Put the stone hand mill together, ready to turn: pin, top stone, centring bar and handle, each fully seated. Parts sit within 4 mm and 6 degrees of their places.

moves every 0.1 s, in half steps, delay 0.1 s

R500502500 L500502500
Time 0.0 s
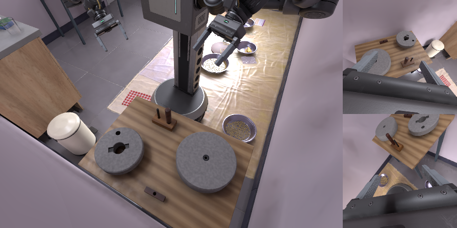C556 R428628443546565439412526461110e354603524 L526595371436562454450513586110e627573413

B500500505
B500500517
B500500534
L504502501 B500500551
R504502499 L506502501 B500500563
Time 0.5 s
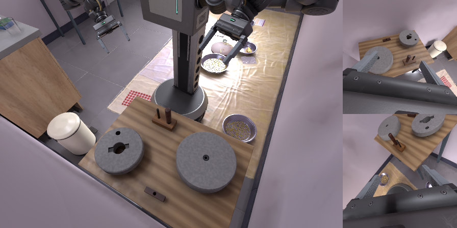C556 R434628436551565443415526454110e354603511 L538595373441562448443513581110e635573424

R504502499 L506502501 B500500570
B501500572
R500502500 B501500569
B500500563
B500500550
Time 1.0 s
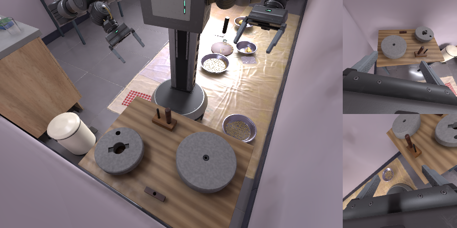C556 R457628420563565457429526435110e361604474 L573595385455562435425513565110e655573458

B500500535
L496502501 B500500519
B505500508
R496502501 L496502499 B516500507
B532500514
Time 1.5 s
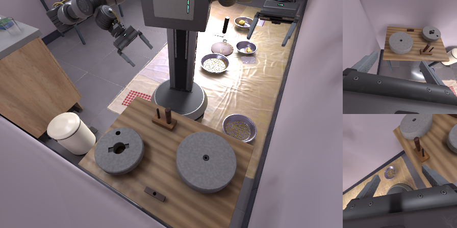C556 R463628416566565462434526430110e364603460 L582594389460561432420513559110e658573466

B545501522
B556501527
B562502530
B563502529
B560502529
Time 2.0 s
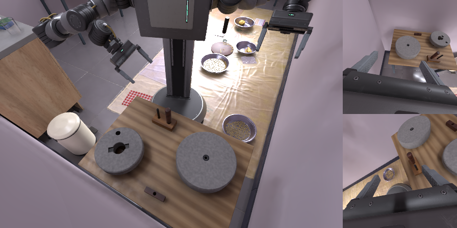C556 R467628384569565469441526424110e364603420 L587595368466562429415513551110e656573453

B553501524
B542501519
B528500513
B514500507
hold
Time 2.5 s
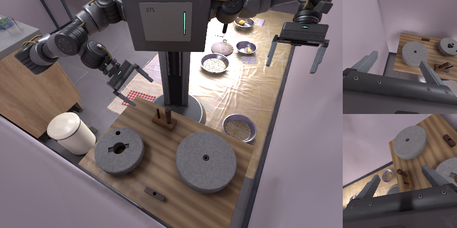C556 R470629362571565473446527421110e367603391 L590595352471562427412513546110e656573445

hold
hold
hold
hold
hold
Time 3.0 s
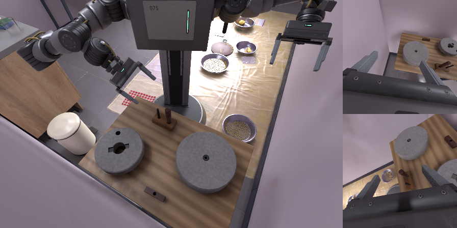C556 R472628363571565473446526420110e366603393 L593595355471561427412513546110e656573444

L496502501
hold
R505500503
hold
R512500507499500502460 L517506510
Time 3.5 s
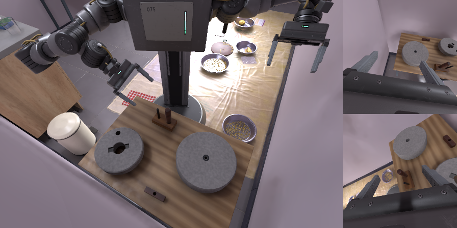C556 R470629362571565473446527421110e367603392 L590594353471562427412513546110e656573445

R511520512498500500460
R508546517498498500460
R508578525491494498460
R510594533483490496460
R512604540474486494466
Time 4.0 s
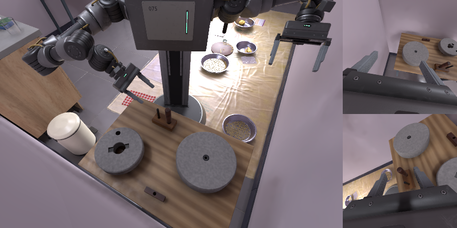C556 R473640367573563472449522417057e366615396 L592595354471562427412513546110e656573444

R512602542470482495500
R513606536468480495500
R512608526470482495500
R512598518474486496500 L514506507
R512576514481490496500
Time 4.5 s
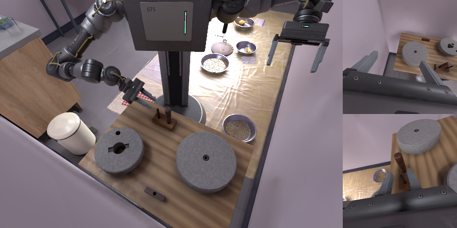C556 R474665374579552469462504408036e364641418 L590594353471562427412513546110e656573445

R508544508
hold
R500502500498500500500
hold
hold
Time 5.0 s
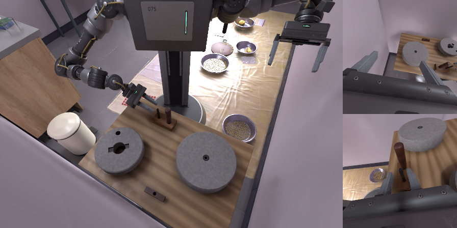C556 R475671375581550469464500407036e365645424 L591595354471562427412513546110e656573445

R517514494
R533526490
R544536485
R540536486
R532534488
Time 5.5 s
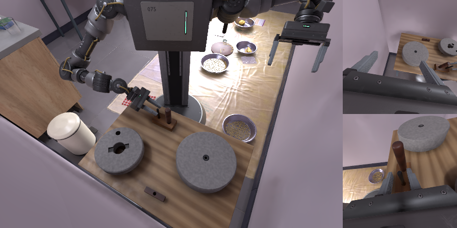C556 R480675372581550469464500407036e369649422 L591595354471562427412513546110e656573445

R523526492
R513516495500500500500
hold
R502502501
R503500503500500500464
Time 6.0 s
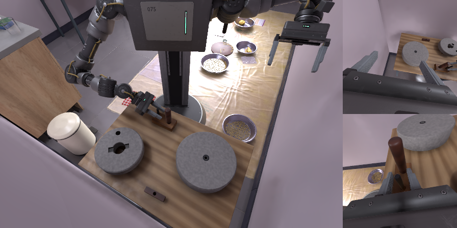C556 R484680370581550469464500407036e374654421 L591595354471562427412513546110e656573445

hold
hold
hold
hold
hold
hold
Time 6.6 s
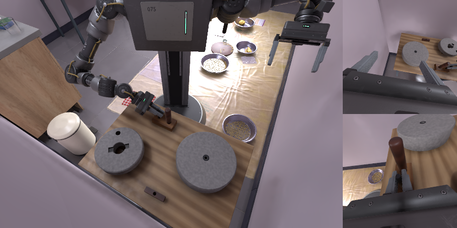C556 R484680371581550469464500407011e374654421 L591595354471562427412513546110e656573445

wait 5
R503478503
R502456501
R500436492500502502500e482458461
R497438478502504501500e485452454
R487462446505514505500
R478496415510522508500
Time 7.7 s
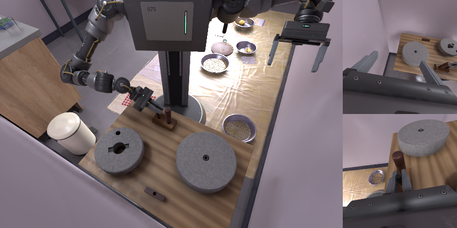C556 R483668368580551468462500407011e373646412 L591595354471562427412513546110e656573445

R472520393513530511500
R469526386513532511500
R473522385511532512500
R480512383509530512500
R497490385509530510500
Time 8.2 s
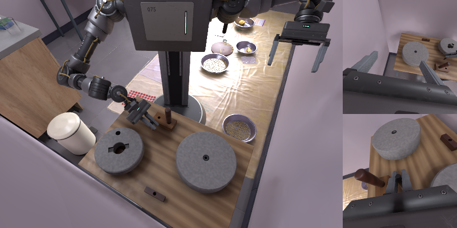C556 R476672342566561456441505419011e379642400 L590595354471562427412513546110e656573445

R515472391506528507500
R541454406501522504500
R561446420499516502500
R581444433496510501500 L513506509
R592448445493506498500
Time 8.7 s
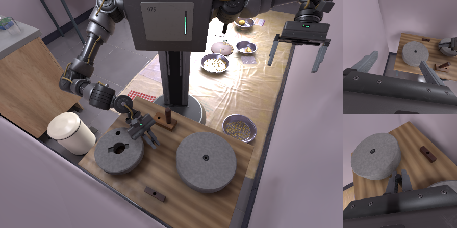C556 R483664318555564447427505431011e396633383 L591595354471562427412513546110e656573445

R603458459491504496500
R609466468490502494500
R616476478488498495500
R618486486488496495500
R622496495488496495500
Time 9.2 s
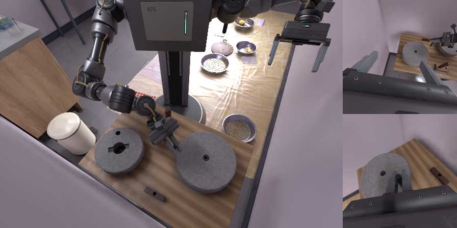C556 R508655309556559442427503432011e417631375 L591595354471562427412513546110e656573445

R620506502488496495500
R613516508488496493500
R597526512488496495500
R564536509493496496500
R530540505
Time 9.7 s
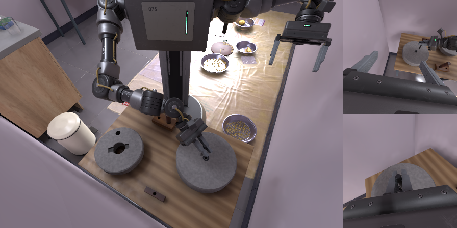C556 R535658309560551439429500430011e434634375 L592595355471561427412513546110e656573445

R504532499
hold
R499506502
R503502503
hold
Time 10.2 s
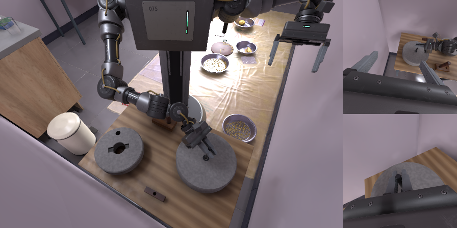C556 R536662309561550439429500429011e434636376 L591595354471562427412513546110e656573444

hold
hold
R505500503 L503504503
hold
R500502502
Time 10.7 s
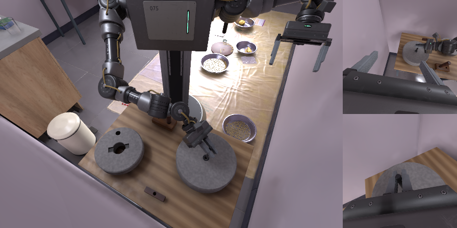C556 R537662310561550439430500429011e435636376 L592595355471561427412513546110e656573444

hold
hold
R502500501
R500502502 L502502501
R498508500
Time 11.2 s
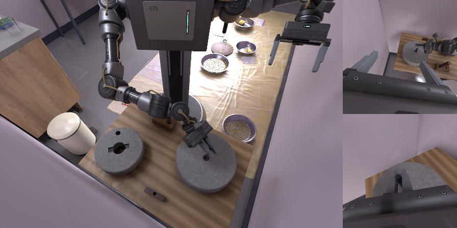C556 R537662310561550439429500429011e435636376 L592595355471562427412513546110e656573444

R496512499
R498514499
R500514500
R500514502
R500514502
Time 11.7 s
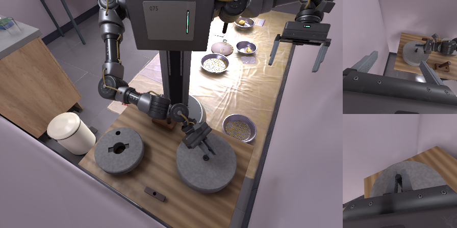C556 R537665310561550439429500429011e434637376 L592595355471562427412513546110e656573444

R500518502
R500502500500500500500
hold
R500502500502500501500
hold
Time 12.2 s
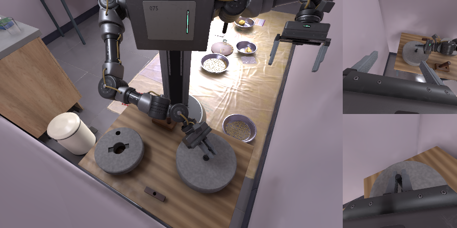C556 R537665310561550439429500429011e434637376 L592595354471562427412513546110e656573444

hold
hold
R500498500
R502494500
R500492500
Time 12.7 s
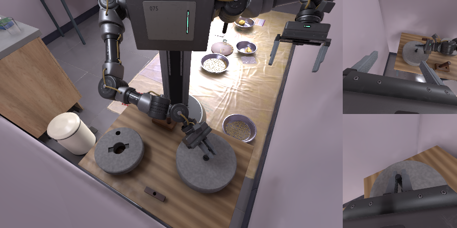C556 R537664310561550439429500429011e434637376 L592595354471562427412513546110e656573444

hold
R500500502
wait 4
R498502499
R496502499
hold
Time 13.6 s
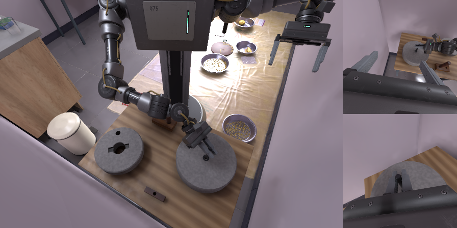C556 R537664310561550439429500429011e434637376 L592595355471562427412513546110e656573444

hold
hold
R500502500
R500506500500500502500
R500510498
R500514500
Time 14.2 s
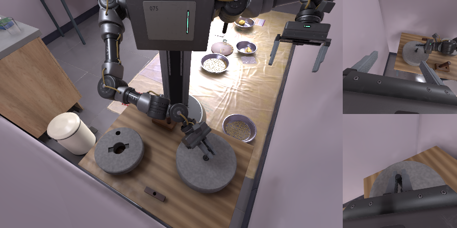C556 R536665309561551439429500429011e434637376 L592595354471562427412513546110e656573444

R500514500
R500514502
R500514500
R500516500
R500514500
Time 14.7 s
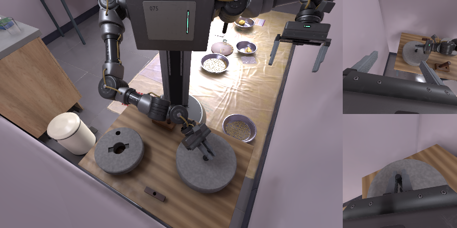C556 R536668309561551439429500429011e434638377 L592595355471562427412513546110e656573444

R500514502
R500514502
R500516500
R500514500
R500514500
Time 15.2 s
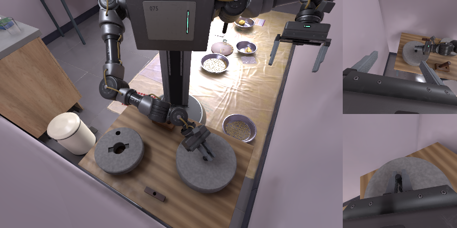C556 R536671309561551439429500429011e434639378 L592595355471562427412513546110e656573444

R500514500
R500514500
R500514500
R500514500
R500512500
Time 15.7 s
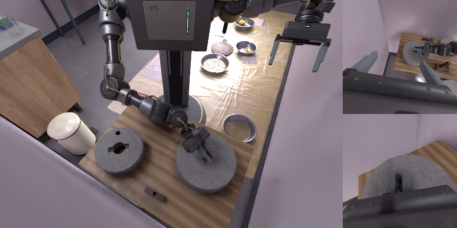C556 R536674309561551439429500429011e435640378 L592595355471562427412513546110e656573444

R500508500
hold
hold
R500502500
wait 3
R500502500500500500519
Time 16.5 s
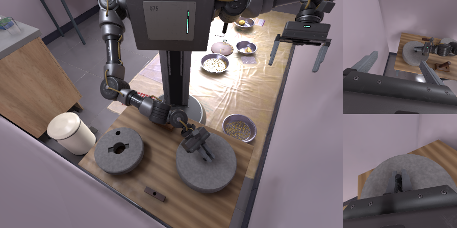C556 R536674309561551439429500429011e435640378 L592595355471562427412513546110e656573444

hold
hold
hold
hold
hold
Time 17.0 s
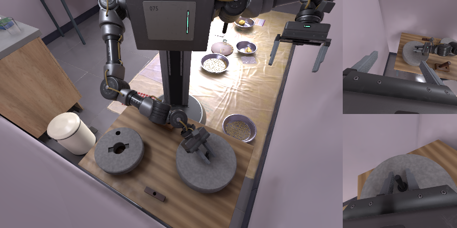C556 R536674309561551439429500429030e435640378 L592595355471562427412513546110e656573444

hold
hold
hold
hold
R492492510 L500506484500502508500
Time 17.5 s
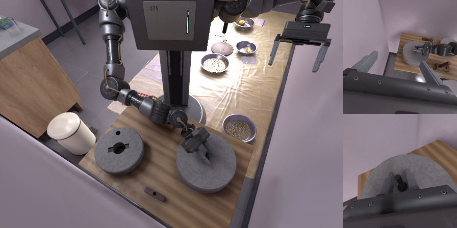C556 R536674309561551439429500429030e435640378 L592595355471562427412513546110e656573444

R480482521 L496512466500504518500
R464470531 L486520440503508528500
R452466538500500500540 L470530427504514534500
R434472541502498501540 L446540422506520535500
R419486538503498503540 L429548427505522532500
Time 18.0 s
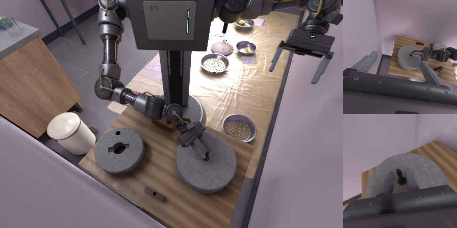C556 R529668315561551439429500429038e423640379 L588599343455556431415495552110e656582435

R410498536503496503540 L410550435507524527500
R406504535503496503540 L402552441506526525500
R404504535503496503538 L396548451507526521500
R404504537 L393544456506526517500
R406504539501496504500 L391536458505528511500
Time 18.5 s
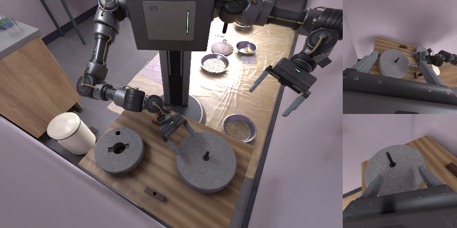C556 R507667324561554442431499427108e401640384 L566611328430548446431475567110e648604408

R408506536501496504500 L393528458505528505500
R408504536501496504500 L395524457506528499500
R412504535503496503500 L398520461507528496500
R414500535503496503500 L398520467505528495500
R411500532501496504500 L395520472504528493500
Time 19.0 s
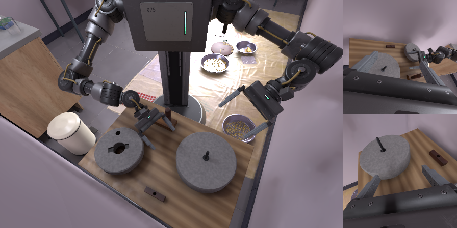C556 R486668331561555444433499426110e385637392 L541617318420549465447470579110e633612387

R404504527501496504500 L386524478501530487500
R400504522503496505500 L381528485500534484500e387456404
R401504515506492509500 L384532495497534480500e390450419
R404504513507488513500 L391534501495534481500e386448427
R404506511509482519500 L397542508493532481500e382458436
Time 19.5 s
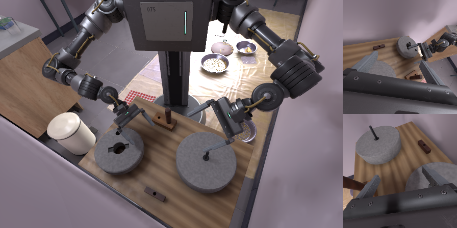C556 R462668337561559447436498423110e367630404 L513622313419558487467473590110e610606365

R401506509511480520500 L398548512493534479500e380450446
R398508504513478521500 L407558514491532478500
R398508502513478521500 L417564516488532476500
R401506497511478522500 L430574517488530474500
R402506495512478524500 L436578517488530474500
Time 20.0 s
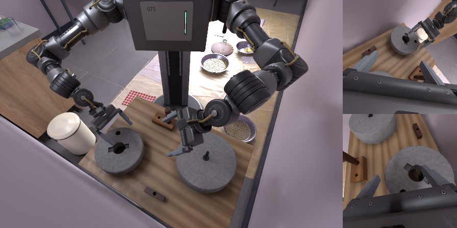C556 R436670338557574465451496413110e356615409 L488636315431572505491484598110e580596353

R402506493512478524500 L444586515486530475500
R401506491513478521500 L448594515484530477500
R401506491513478521500 L458606512484528477500
R405508490511480522500 L464612511484526477500
R426516491509482520500e518466463 L465606510485520481500
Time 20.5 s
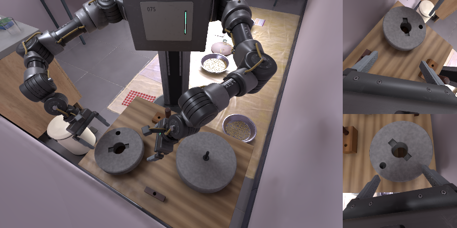C556 R412671336548586483469498405110e357605404 L475658318450586511514495599110e557597351

R455526492508484517500e524474461 L464592511488516486500
R490532492505490511500e524490470 L464570511492508492500
R513532493 L467550510
R518522496 L480530509
R510510500
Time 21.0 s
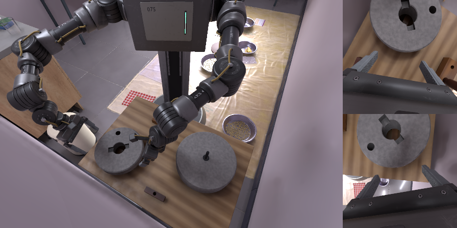C556 R405677334541591491478500403110e361603398 L466677320458591509523501597110e542602354

hold
hold
hold
hold
R503500503 L506500507
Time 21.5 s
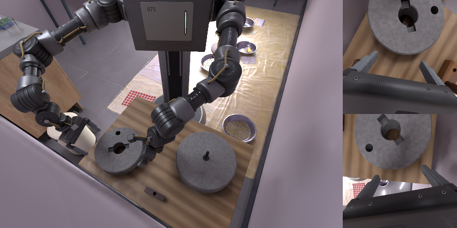C556 R405678333541591490477500403110e361603398 L465677320458590509523501597110e542602354

L506500509
R505498505
hold
R503500503
hold
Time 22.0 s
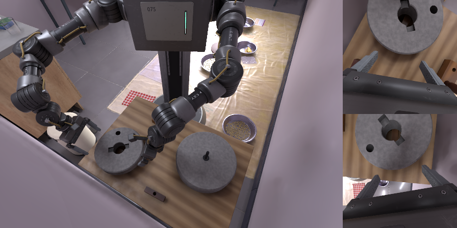C556 R405678334541591490477500403110e361603399 L465677320458590509523501597110e543603354

R502504501 L503506503
R505516503 L496518501502500500500
R505530503 L492534500
R507550502 L488550503
R506558501 L493560506
R511556502 L496558507
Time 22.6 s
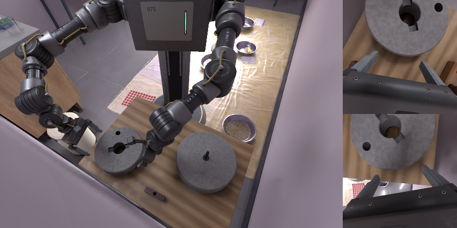C556 R406684334541591490478500403110e362607398 L463684320459591510523500597110e537607356

R511544502 L498544507
R511528502 L498528507
R511516502 L496514507
R515506501 L492506510
R518502500 L488502511
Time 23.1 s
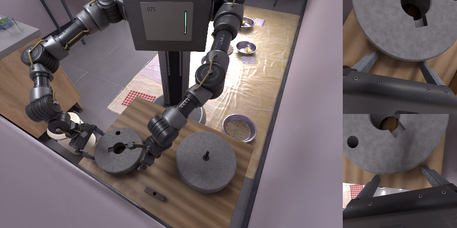C556 R408692333541591490477500403110e364611397 L461692320459590510523500597110e532610358

R526498496 L482500512500502500500
R528496495500498500500 L479498513
R528496497500496500500 L476494512500502500500
R532494495 L470492513
R534494494
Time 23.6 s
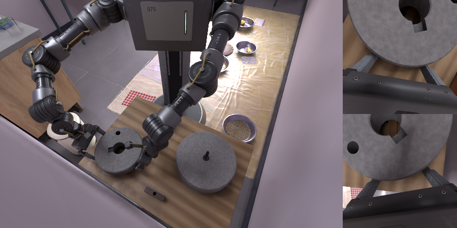C556 R410693333539592491477500403110e366611395 L459693321462592511524499597110e525609361

L471492515500500508500
hold
hold
R535480494 L469478516e481492507
R539466493 L467464516e490480500
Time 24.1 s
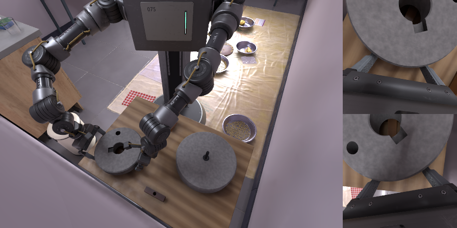C556 R410693333538592491477500403110e366611395 L459693321463592511524499597110e524609361

R542450494 L467450518
R546436495 L474438519
R559432496 L486432520499500513500
R570434493495496489500 L499434515
R592434488495498489500 L520436507499502515500
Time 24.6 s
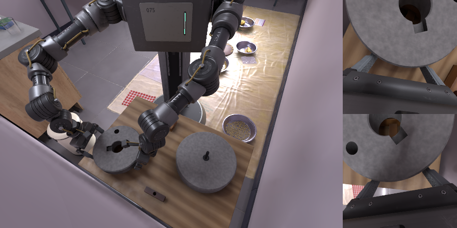C556 R412686333536593492477501403110e366607394 L461685320465593511524498597110e531602357

R608430487 L538434505501504514500
R622424487495500487500 L552430504
R626420486 L557426505499504515500
R627422488495500489500e540472462 L557428505499504515500
R626426486495500489500e544466461 L556428501499504513500
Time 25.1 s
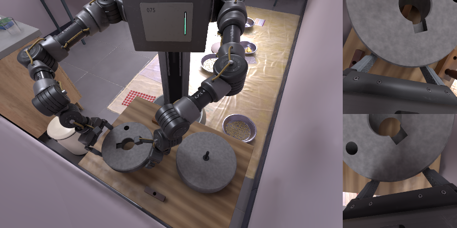C556 R429675330536593492475501403110e373602386 L478674318464593511526498597110e553595351

R626432486e548466460 L558434501501506512500
R628436486495502487500e550478461 L560438500
R631438487e557490462 L564444501501506512500
R633442487495502487500e561494463 L566448501499506513500
R635448486495502487500e567490461 L568454500499506513500
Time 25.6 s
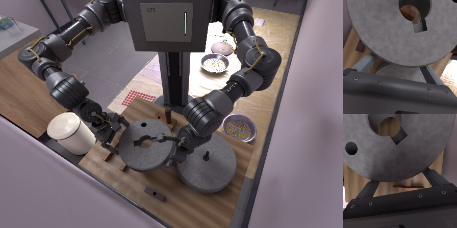C556 R450665328536593491473501404110e386597376 L499664314464593513528498596110e571588351

R635458488e566478466 L568462500499508513500
R636462486495504487500e570480467 L570466500e542474511
R635464486e573488470 L570472500501508512500
R637468488493504487500e577496471 L570476500501508512500
R636470486493504487500 L570480500499508513500e531484509
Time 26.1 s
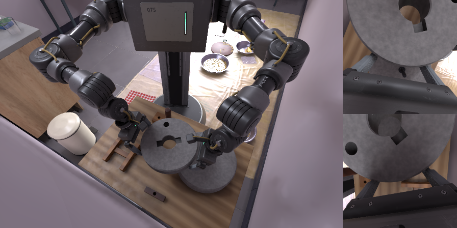C556 R474662326535593491471502404110e404593368 L522660310464592514531498595110e585584354

R636474486493504487500 L572482499498508511500e527476510
R636472486493504487500 L570480500500508510500
R635474488 L570482500500510510500
R629478488493504487500 L564486501
R613494490493504487500 L548504503500508510500e498496499
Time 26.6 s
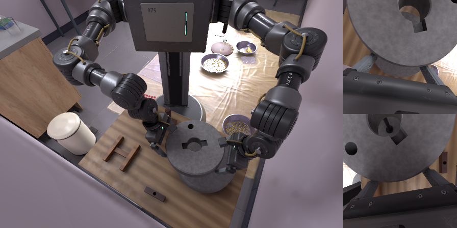C556 R498662323535593489468501405110e427592364 L546660306464592514533498594110e594580357

R591514493e549534501 L525522509500508510500
R562530493 L496538511
R544536496 L479544513
R534528496 L467538516
R534518498 L467528518
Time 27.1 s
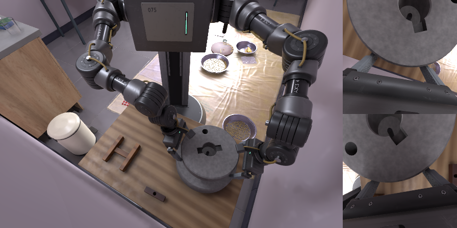C556 R508672322534593489467501406110e436600364 L556671305465592514534498594110e594585357

R534508498 L467518518
R534500498 L467508516
L467498516
hold
hold
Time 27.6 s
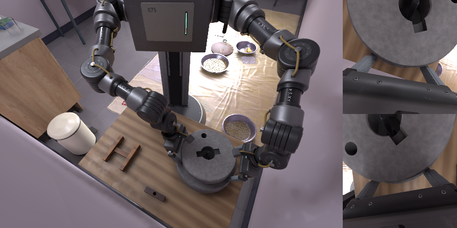C556 R508679322534593489467501406110e436603365 L556678305465593514534498594110e594589356

R534472496
hold
hold
hold
R534474496497502497500 L462488515500506508500
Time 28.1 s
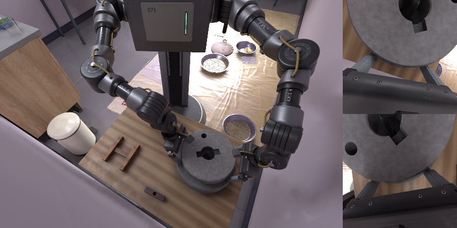C556 R508679322534593489467501406110e436603365 L556678305465593514534499594110e594589356

R534474496501502504500 L461492516499506504500
R534476496502502508500 L462494515496508499500
R536480496502502508500 L465492517495508497500
R536482496499502506500 L465488517495508495500
R534482496499502504500 L464486515495508495500
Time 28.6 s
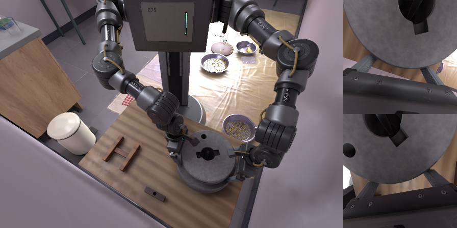C556 R508680322520598494467501405110e450599366 L556680305475596510534499594110e593588356

R531480499498502499500 L468488514
R527480500496504493500 L472488513499506506500
R523480501 L476488512
R518482500 L480488511
R513480501 L484488510
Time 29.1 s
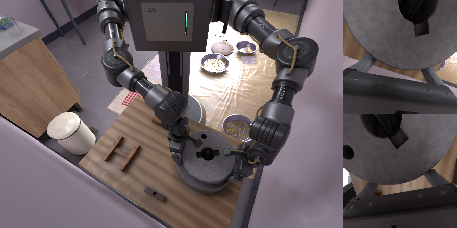C556 R508680323516599495466500406110e454598367 L556680305479597508535499594110e592587356

R505480505 L492488508502502510500
R498480507496504491500 L503488503
R490482509 L513488501
R487488507 L515492501
R493500504
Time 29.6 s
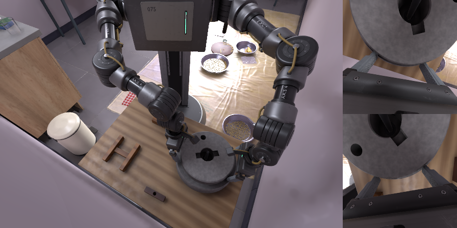C556 R505677324520598492465500406110e446598365 L557678305475597509535500594110e592587356

hold
hold
hold
R499486502 L508474500
R495474503 L511450495500498500500
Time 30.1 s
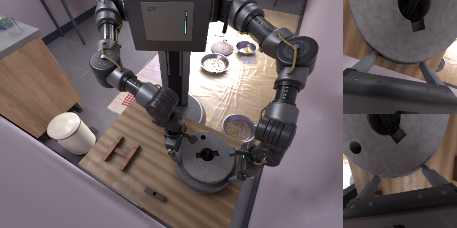C556 R505677324520598492465500406110e445598365 L558678305475596510535500593110e593587356

R491458504e470462495 L507426488500494502500
R485450508e465446492 L491422481499490504500
R479448507500500498500e453446493 L462430470496478509500
R475454506499502496500 L434446458495468512500
R470464505496506491500 L417458452495462514500
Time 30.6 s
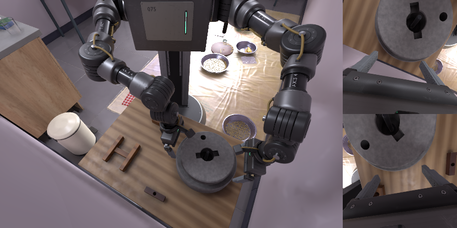C556 R501666325521597492464500407110e438588364 L552661298469595504522503597110e591579356

R470474503492508485500 L410464450495460514500
R466482504489510480500 L410462450495460514500
R462486505489510480500 L410464452493460514500
R460486505489510478500 L413472455493460514500
R460486505489510480500e394534521 L415482461493460514500
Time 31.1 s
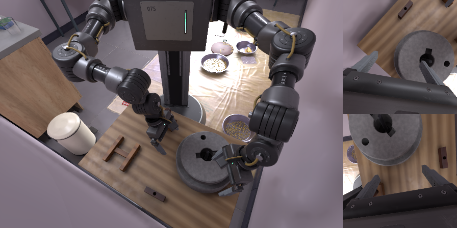C556 R492661326534592482457498410110e416590365 L530653286460591489489508599110e582580353

R460488503487512480500 L417492464494460516500
R460488503487510480500 L417500472494460516500
R460486503487510479500 L421512478493460514500
R458488506489510478500 L423522486493460514500
R458488506489512478500 L424534491493460514500
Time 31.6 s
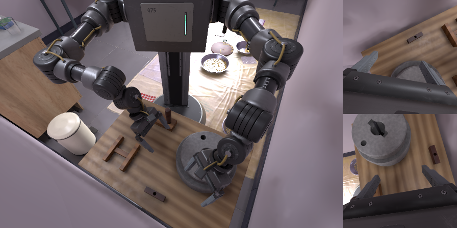C556 R482658326547582469449497414110e395598372 L510654279457585471456509590110e576588352

R458488504489510480500 L427544495494460516500
R460486503487510480500 L429556503493460514500
R460486503487510480500 L430564508493460514500
R458486504489512478500 L431570512493460514500
R458486504489510478500 L431574514493460514500
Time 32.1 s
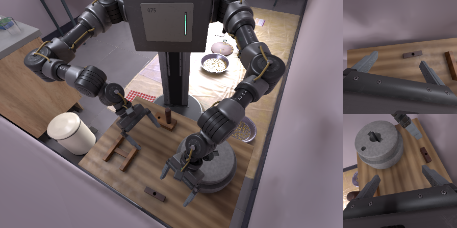C556 R471655327557570456441498420110e378605383 L493667279461579453428506570110e569602352

R460488503489510480500 L433576514493460514500
R466488504490508482500 L436574515493462514500
R472492505491508488500 L446562513495468512500
R482494502494506491500 L462546511496476509500
R492496502497502495500 L479526507498486507500
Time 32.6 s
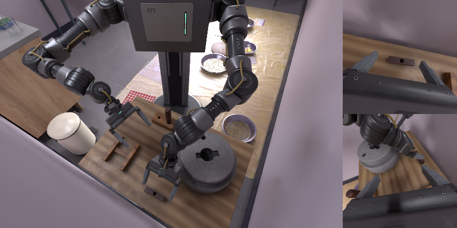C556 R463652327561559447435500424110e367611393 L478682281469573439411500546110e556616355

hold
hold
hold
hold
hold
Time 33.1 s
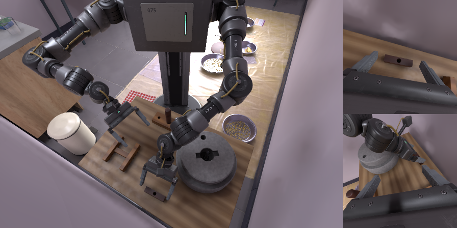C556 R463652327562557447435501424110e366611394 L477684282469572438410499544110e555618355

hold
R502500501 L500500502
hold
hold
L502500501
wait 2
L499520496
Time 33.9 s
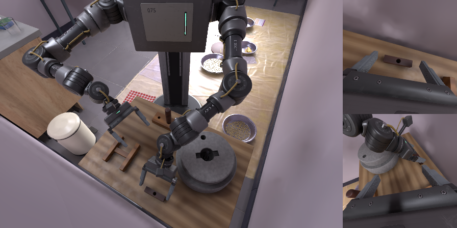C556 R463652327562558447435501424110e366611394 L477684281469572438410499544110e555618355

L495540489498500499500
L495550489
L498540492
L500522498
hold
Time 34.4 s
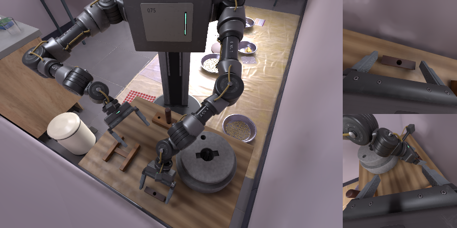C556 R462652327562558447435501424110e366611394 L476692279470572438410500544110e549622357

hold
L503500503500500500460
L503500503500500500460
L503500503500500500460
L503500503500500500460
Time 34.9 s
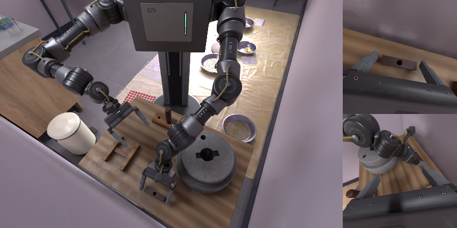C556 R463652327562558447435501424110e366611394 L476692279470572438410500544096e549622357

L503500503500500500460
L502500501500500500490
L502500501500500502490
L503500503500500502490
hold
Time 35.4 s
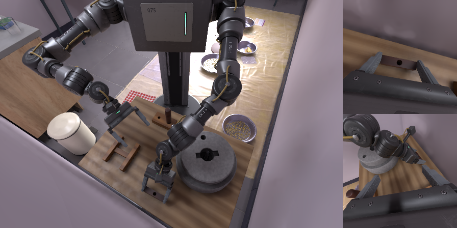C556 R463652327562558447435501424110e366611394 L476692279469572438410500544090e549622357

hold
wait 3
L505478503
L509454502500500500500
L525426500500498500500
L546418503500494500500
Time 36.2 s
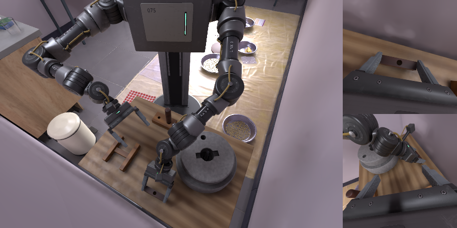C556 R463652327562558447435501424110e366611394 L476687279469572438410500544090e553618355

L567412505500492500500
L578412506500492500500
L586414514500490500500
L589422528500486500500
L593436546500478500500
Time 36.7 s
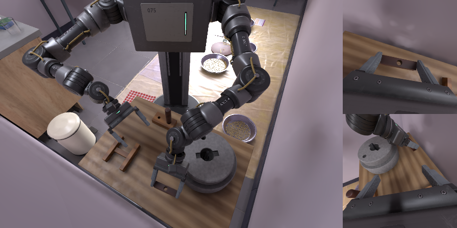C556 R463652327563558447435501424110e366611394 L492667280474572435407500538090e572608353

L594450558502468500500
L595466572502464500500
L593474581502462500500e518472500
L590480583500464500500e507446496
L587478582500464500500e493398489
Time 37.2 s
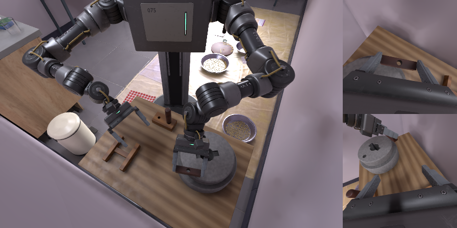C556 R463652327563558447435501424110e366611394 L514656296490572431401499514090e584602354

L585484580502464500500e472366486
L581492573501466498500e455356492
L562512551501476498500e456402496
L536530529501488498500e462454497
L517530510e472488496
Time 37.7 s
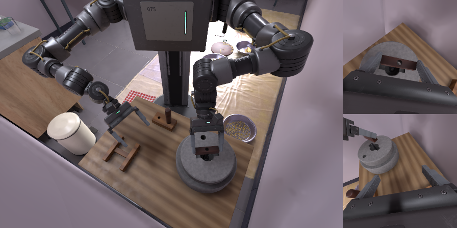C556 R462652327563557447435501424110e366611395 L531655311507571430400500490090e581578353

hold
hold
hold
hold
L503504503
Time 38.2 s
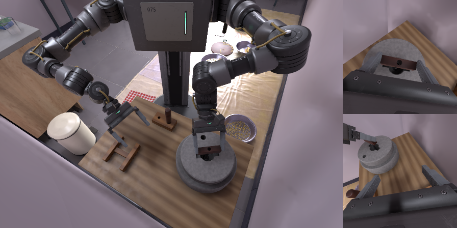C556 R463652327562558447435501424110e366611394 L532657312508572431401500489090e580578353

L503508503e481498496
L503512503e474494496
L502512501e472490496
L502514501e472492496
L502512501e477492497
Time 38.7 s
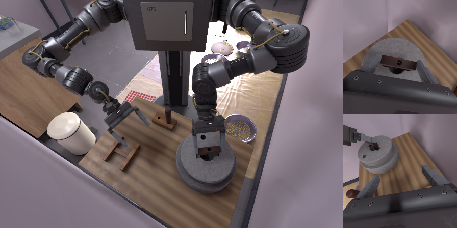C556 R463652327562558447435501424110e366611394 L532659312508572431401500489090e579576353

L502512501e472494496
L502512501e477494497
L502514501e477496497
L502514501
L502514501
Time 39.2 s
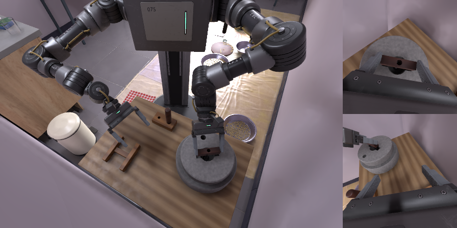C556 R463652327562558447435501424110e366611394 L532662312508572431401500489090e577575353

L500514502
L501514504
L503512503
L502512501
L502512501
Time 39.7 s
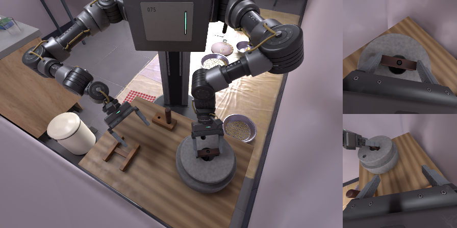C556 R463652327562558447435501424110e366611394 L532665312508572431401500489090e576577353

L502514501
L502514501
L502514501
L502514501
L502510501
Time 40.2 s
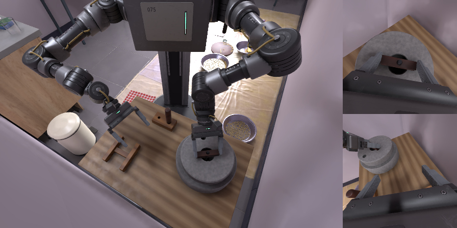C556 R463652327562558447435501424110e366611394 L532668312508572431401500489090e576579352

hold
hold
L503502503498500500513
hold
hold
hold
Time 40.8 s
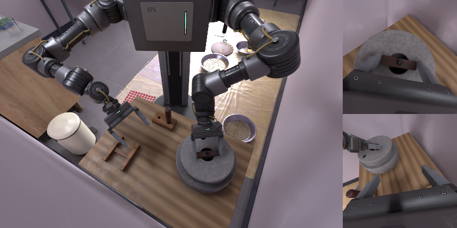C556 R463652327562558447435501424110e366611394 L532669312508571430401500489103e576581352

hold
hold
R505504519500500500460 L501478506
R507510539500498500460 L502454510
R511516565500494500460 L512426505498502500500
R513520581498492500461 L526414496496504499500
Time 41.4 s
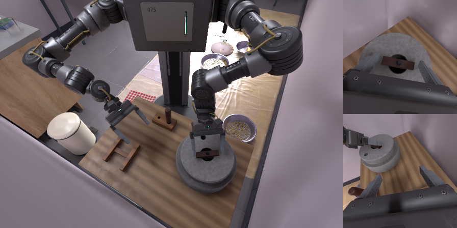C556 R463653333563558448436501423084e365612397 L532662313507571430401500490103e577575353

R518522592500492500500 L540404480492504500500e544432522
R519524596500492500500 L550404469490506500500e556434530
R524526593500490500500 L551404465490506500500e566444534
R530532590500490500500 L553404465489506498500e569454537
R544536582500488500500 L553400463487506499500e567458539
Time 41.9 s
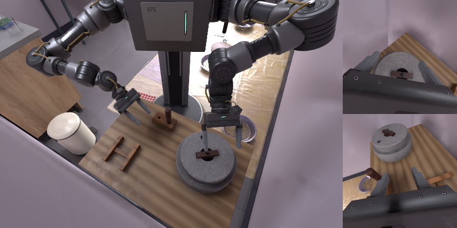C556 R468659355567557452442500419060e361619403 L542638306504566425400500494103e594561361

R557540575500484500500 L553402463488508501500e564464542
R568542560500482500500 L553404463488508501500
R571542547500482500500 L551408465490506500500
R560536529500486500500 L542424471492504500500
R547526517500490500500 L532442478492504500500
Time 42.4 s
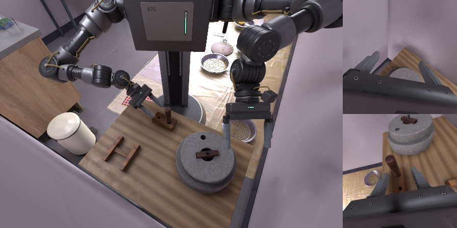C556 R482668368573557462453500412060e369630401 L554616297500559419400499500103e611555373

R527514508 L518468490
hold
R502502501
hold
hold
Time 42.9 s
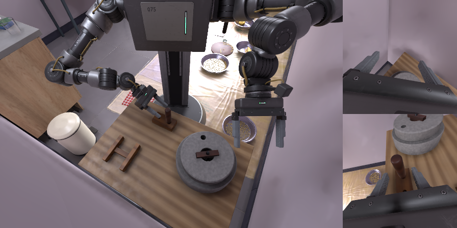C556 R485670369573557463455500411060e372633400 L556612296499557418400500501103e614554375

hold
hold
L504504501
L504504501
hold
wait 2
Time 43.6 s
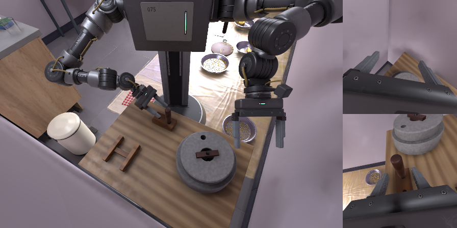C556 R485670369573557463455500411060e372633400 L556612296499557418400500501103e614555375

R521512493
R538522485e523512486
R551530480e537520481
R548530478
R541528482
R530522489
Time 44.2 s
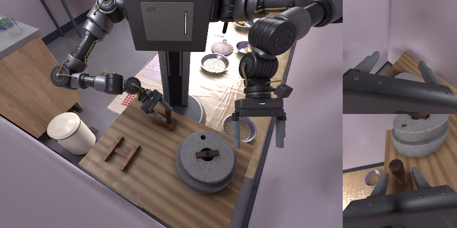C556 R494676364573557463455500411060e381638395 L556612295499557418400500501103e614555375

R517512494
hold
hold
R502502501500500502460
R500502502500500502460
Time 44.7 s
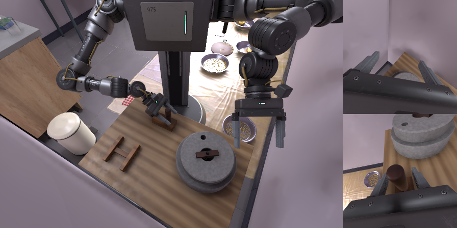C556 R497678363573557463455500411060e383639395 L556612296499557418400500501103e614555375

R503502503500500500460
R503500503500500500460
R502500501500500500460
R502500501498500500471
hold
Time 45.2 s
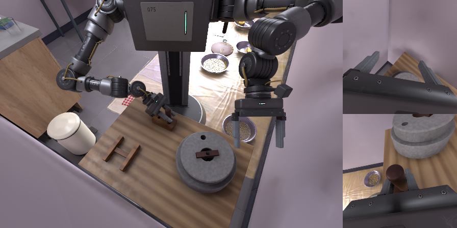C556 R497678363573558463455500411028e383639394 L556612296499557418400500501103e614555375

hold
hold
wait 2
R500478502
R502452500
R505430497
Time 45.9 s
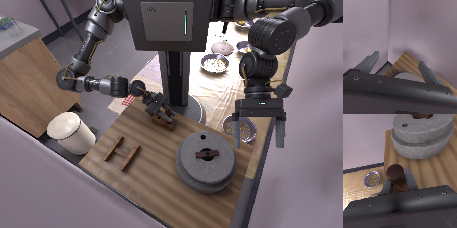C556 R496674363573557463455500411027e383637393 L556612296499557418400500501103e614555375

R514422488
R527418469500504502500
R545420448500508502500
R560422434500512502500
R567428428500514502500
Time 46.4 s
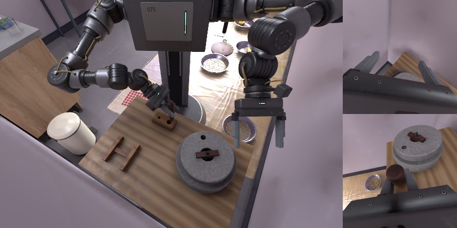C556 R503655354571558460451500413027e393620378 L556612296499557418400500501103e614555375

R573432427500516502500
R579442428500516500500e580438456
R588462428500516500500
R592482431500518500500
R592506439500518498500
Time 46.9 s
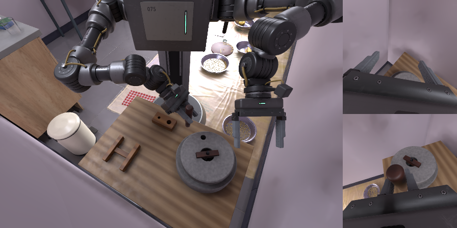C556 R522643336565558452440500420027e416606367 L556612296499557418400500501103e614555374

R585522451498518499500
R557540470
R528544487498506500500
R506534499
R500518502
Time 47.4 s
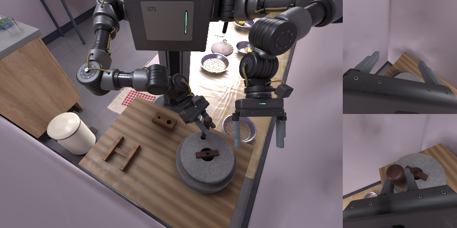C556 R534650329561558446434500425027e429612366 L556612296499557418400500501103e614555374

hold
hold
hold
hold
hold
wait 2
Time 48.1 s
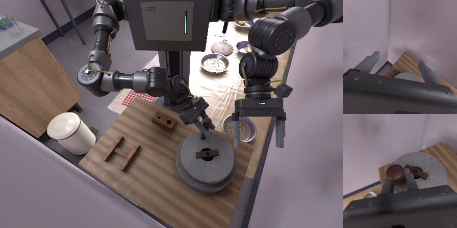C556 R534651329561558446434500425027e429612367 L556612296499557418400500501103e614555374

R502502501
R503506503
R501510504
R501514504
R502514501
R502514501
R502512501
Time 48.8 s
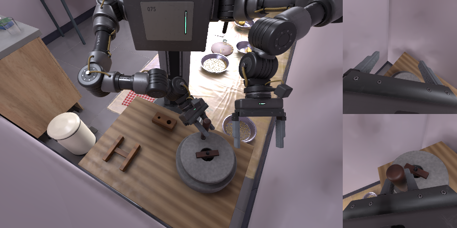C556 R534653329561558446434500425027e429614367 L556612296499557418400500501103e614555374

R502512501
R502514501
R503514503
R503514503
R502512501
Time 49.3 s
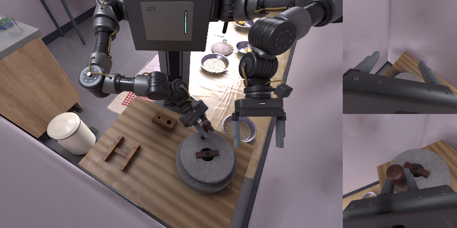C556 R534656329561558446434500425027e429616368 L556612296499557418400500501103e614555374

R500514502
R500512502
R502514501
R502512501
R502514501
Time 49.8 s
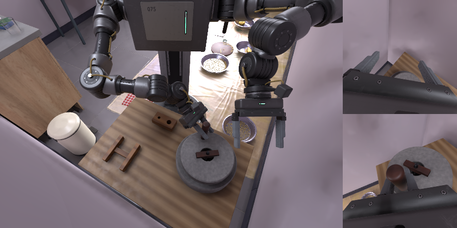C556 R534659329561558446434500425027e428618368 L556612296499557418400500501103e614555374

R502514501
R502514501
hold
hold
R502508501502500501500
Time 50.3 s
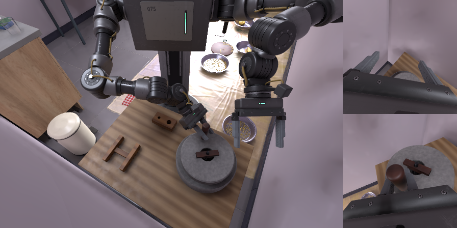C556 R534660329561557445434500425027e428619369 L556612296499557418400500501103e614555374

hold
hold
hold
R502502501500500500500
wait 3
R502500501
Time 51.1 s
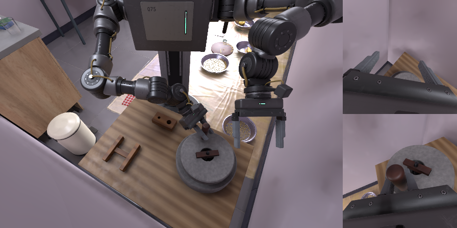C556 R534660329561558446434500425027e428619368 L556612296499557418400500501103e614555374

hold
hold
hold
R502502501500500500521
hold
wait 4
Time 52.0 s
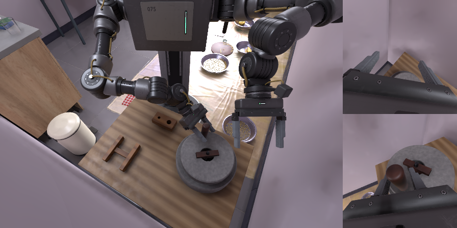C556 R534660329561557446434501425048e428619368 L556612296499557418400500501103e614555374

hold
hold
hold
R491490513500500502500
R477478524
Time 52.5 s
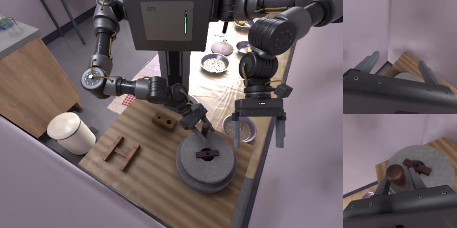C556 R534660329561558446434501425048e428618368 L556612296499557418400500501103e614555374

R463460536
R455452544
R447444554
R438448560
R434448561
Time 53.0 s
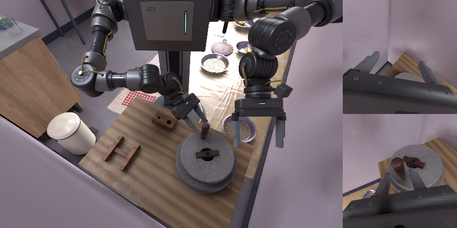C556 R524650339561558446434500425048e418611367 L556612296499557418400500501103e614555375

R434452561
R447460552
R462470538
R480484521
hold
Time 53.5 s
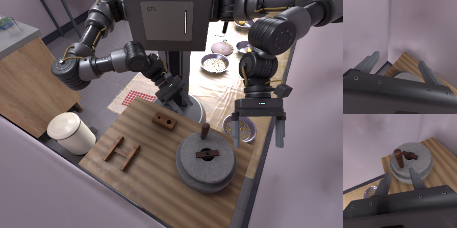C556 R510640350561558446434500425048e411600367 L556612296499557418400500501103e614555374

hold
hold
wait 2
R505500505
hold
hold
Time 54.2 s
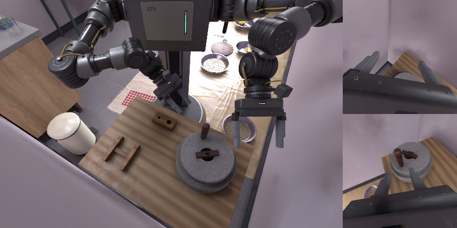C556 R510640351561558446434500425048e411600367 L556612296499557418400500501103e614555375

hold
hold
hold
hold
R503500503
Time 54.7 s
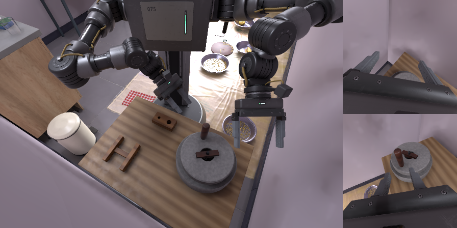C556 R510640351561558446434500425048e411600367 L556612296499557418400500501103e614555374

hold
hold
hold
hold
hold
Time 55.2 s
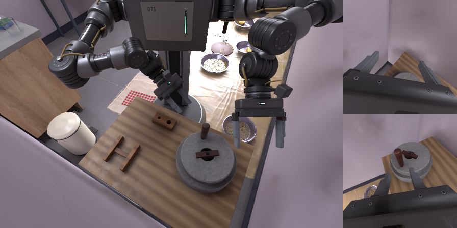C556 R510640351561558446434500425048e411600367 L556612296499557418400500501103e614555374

done
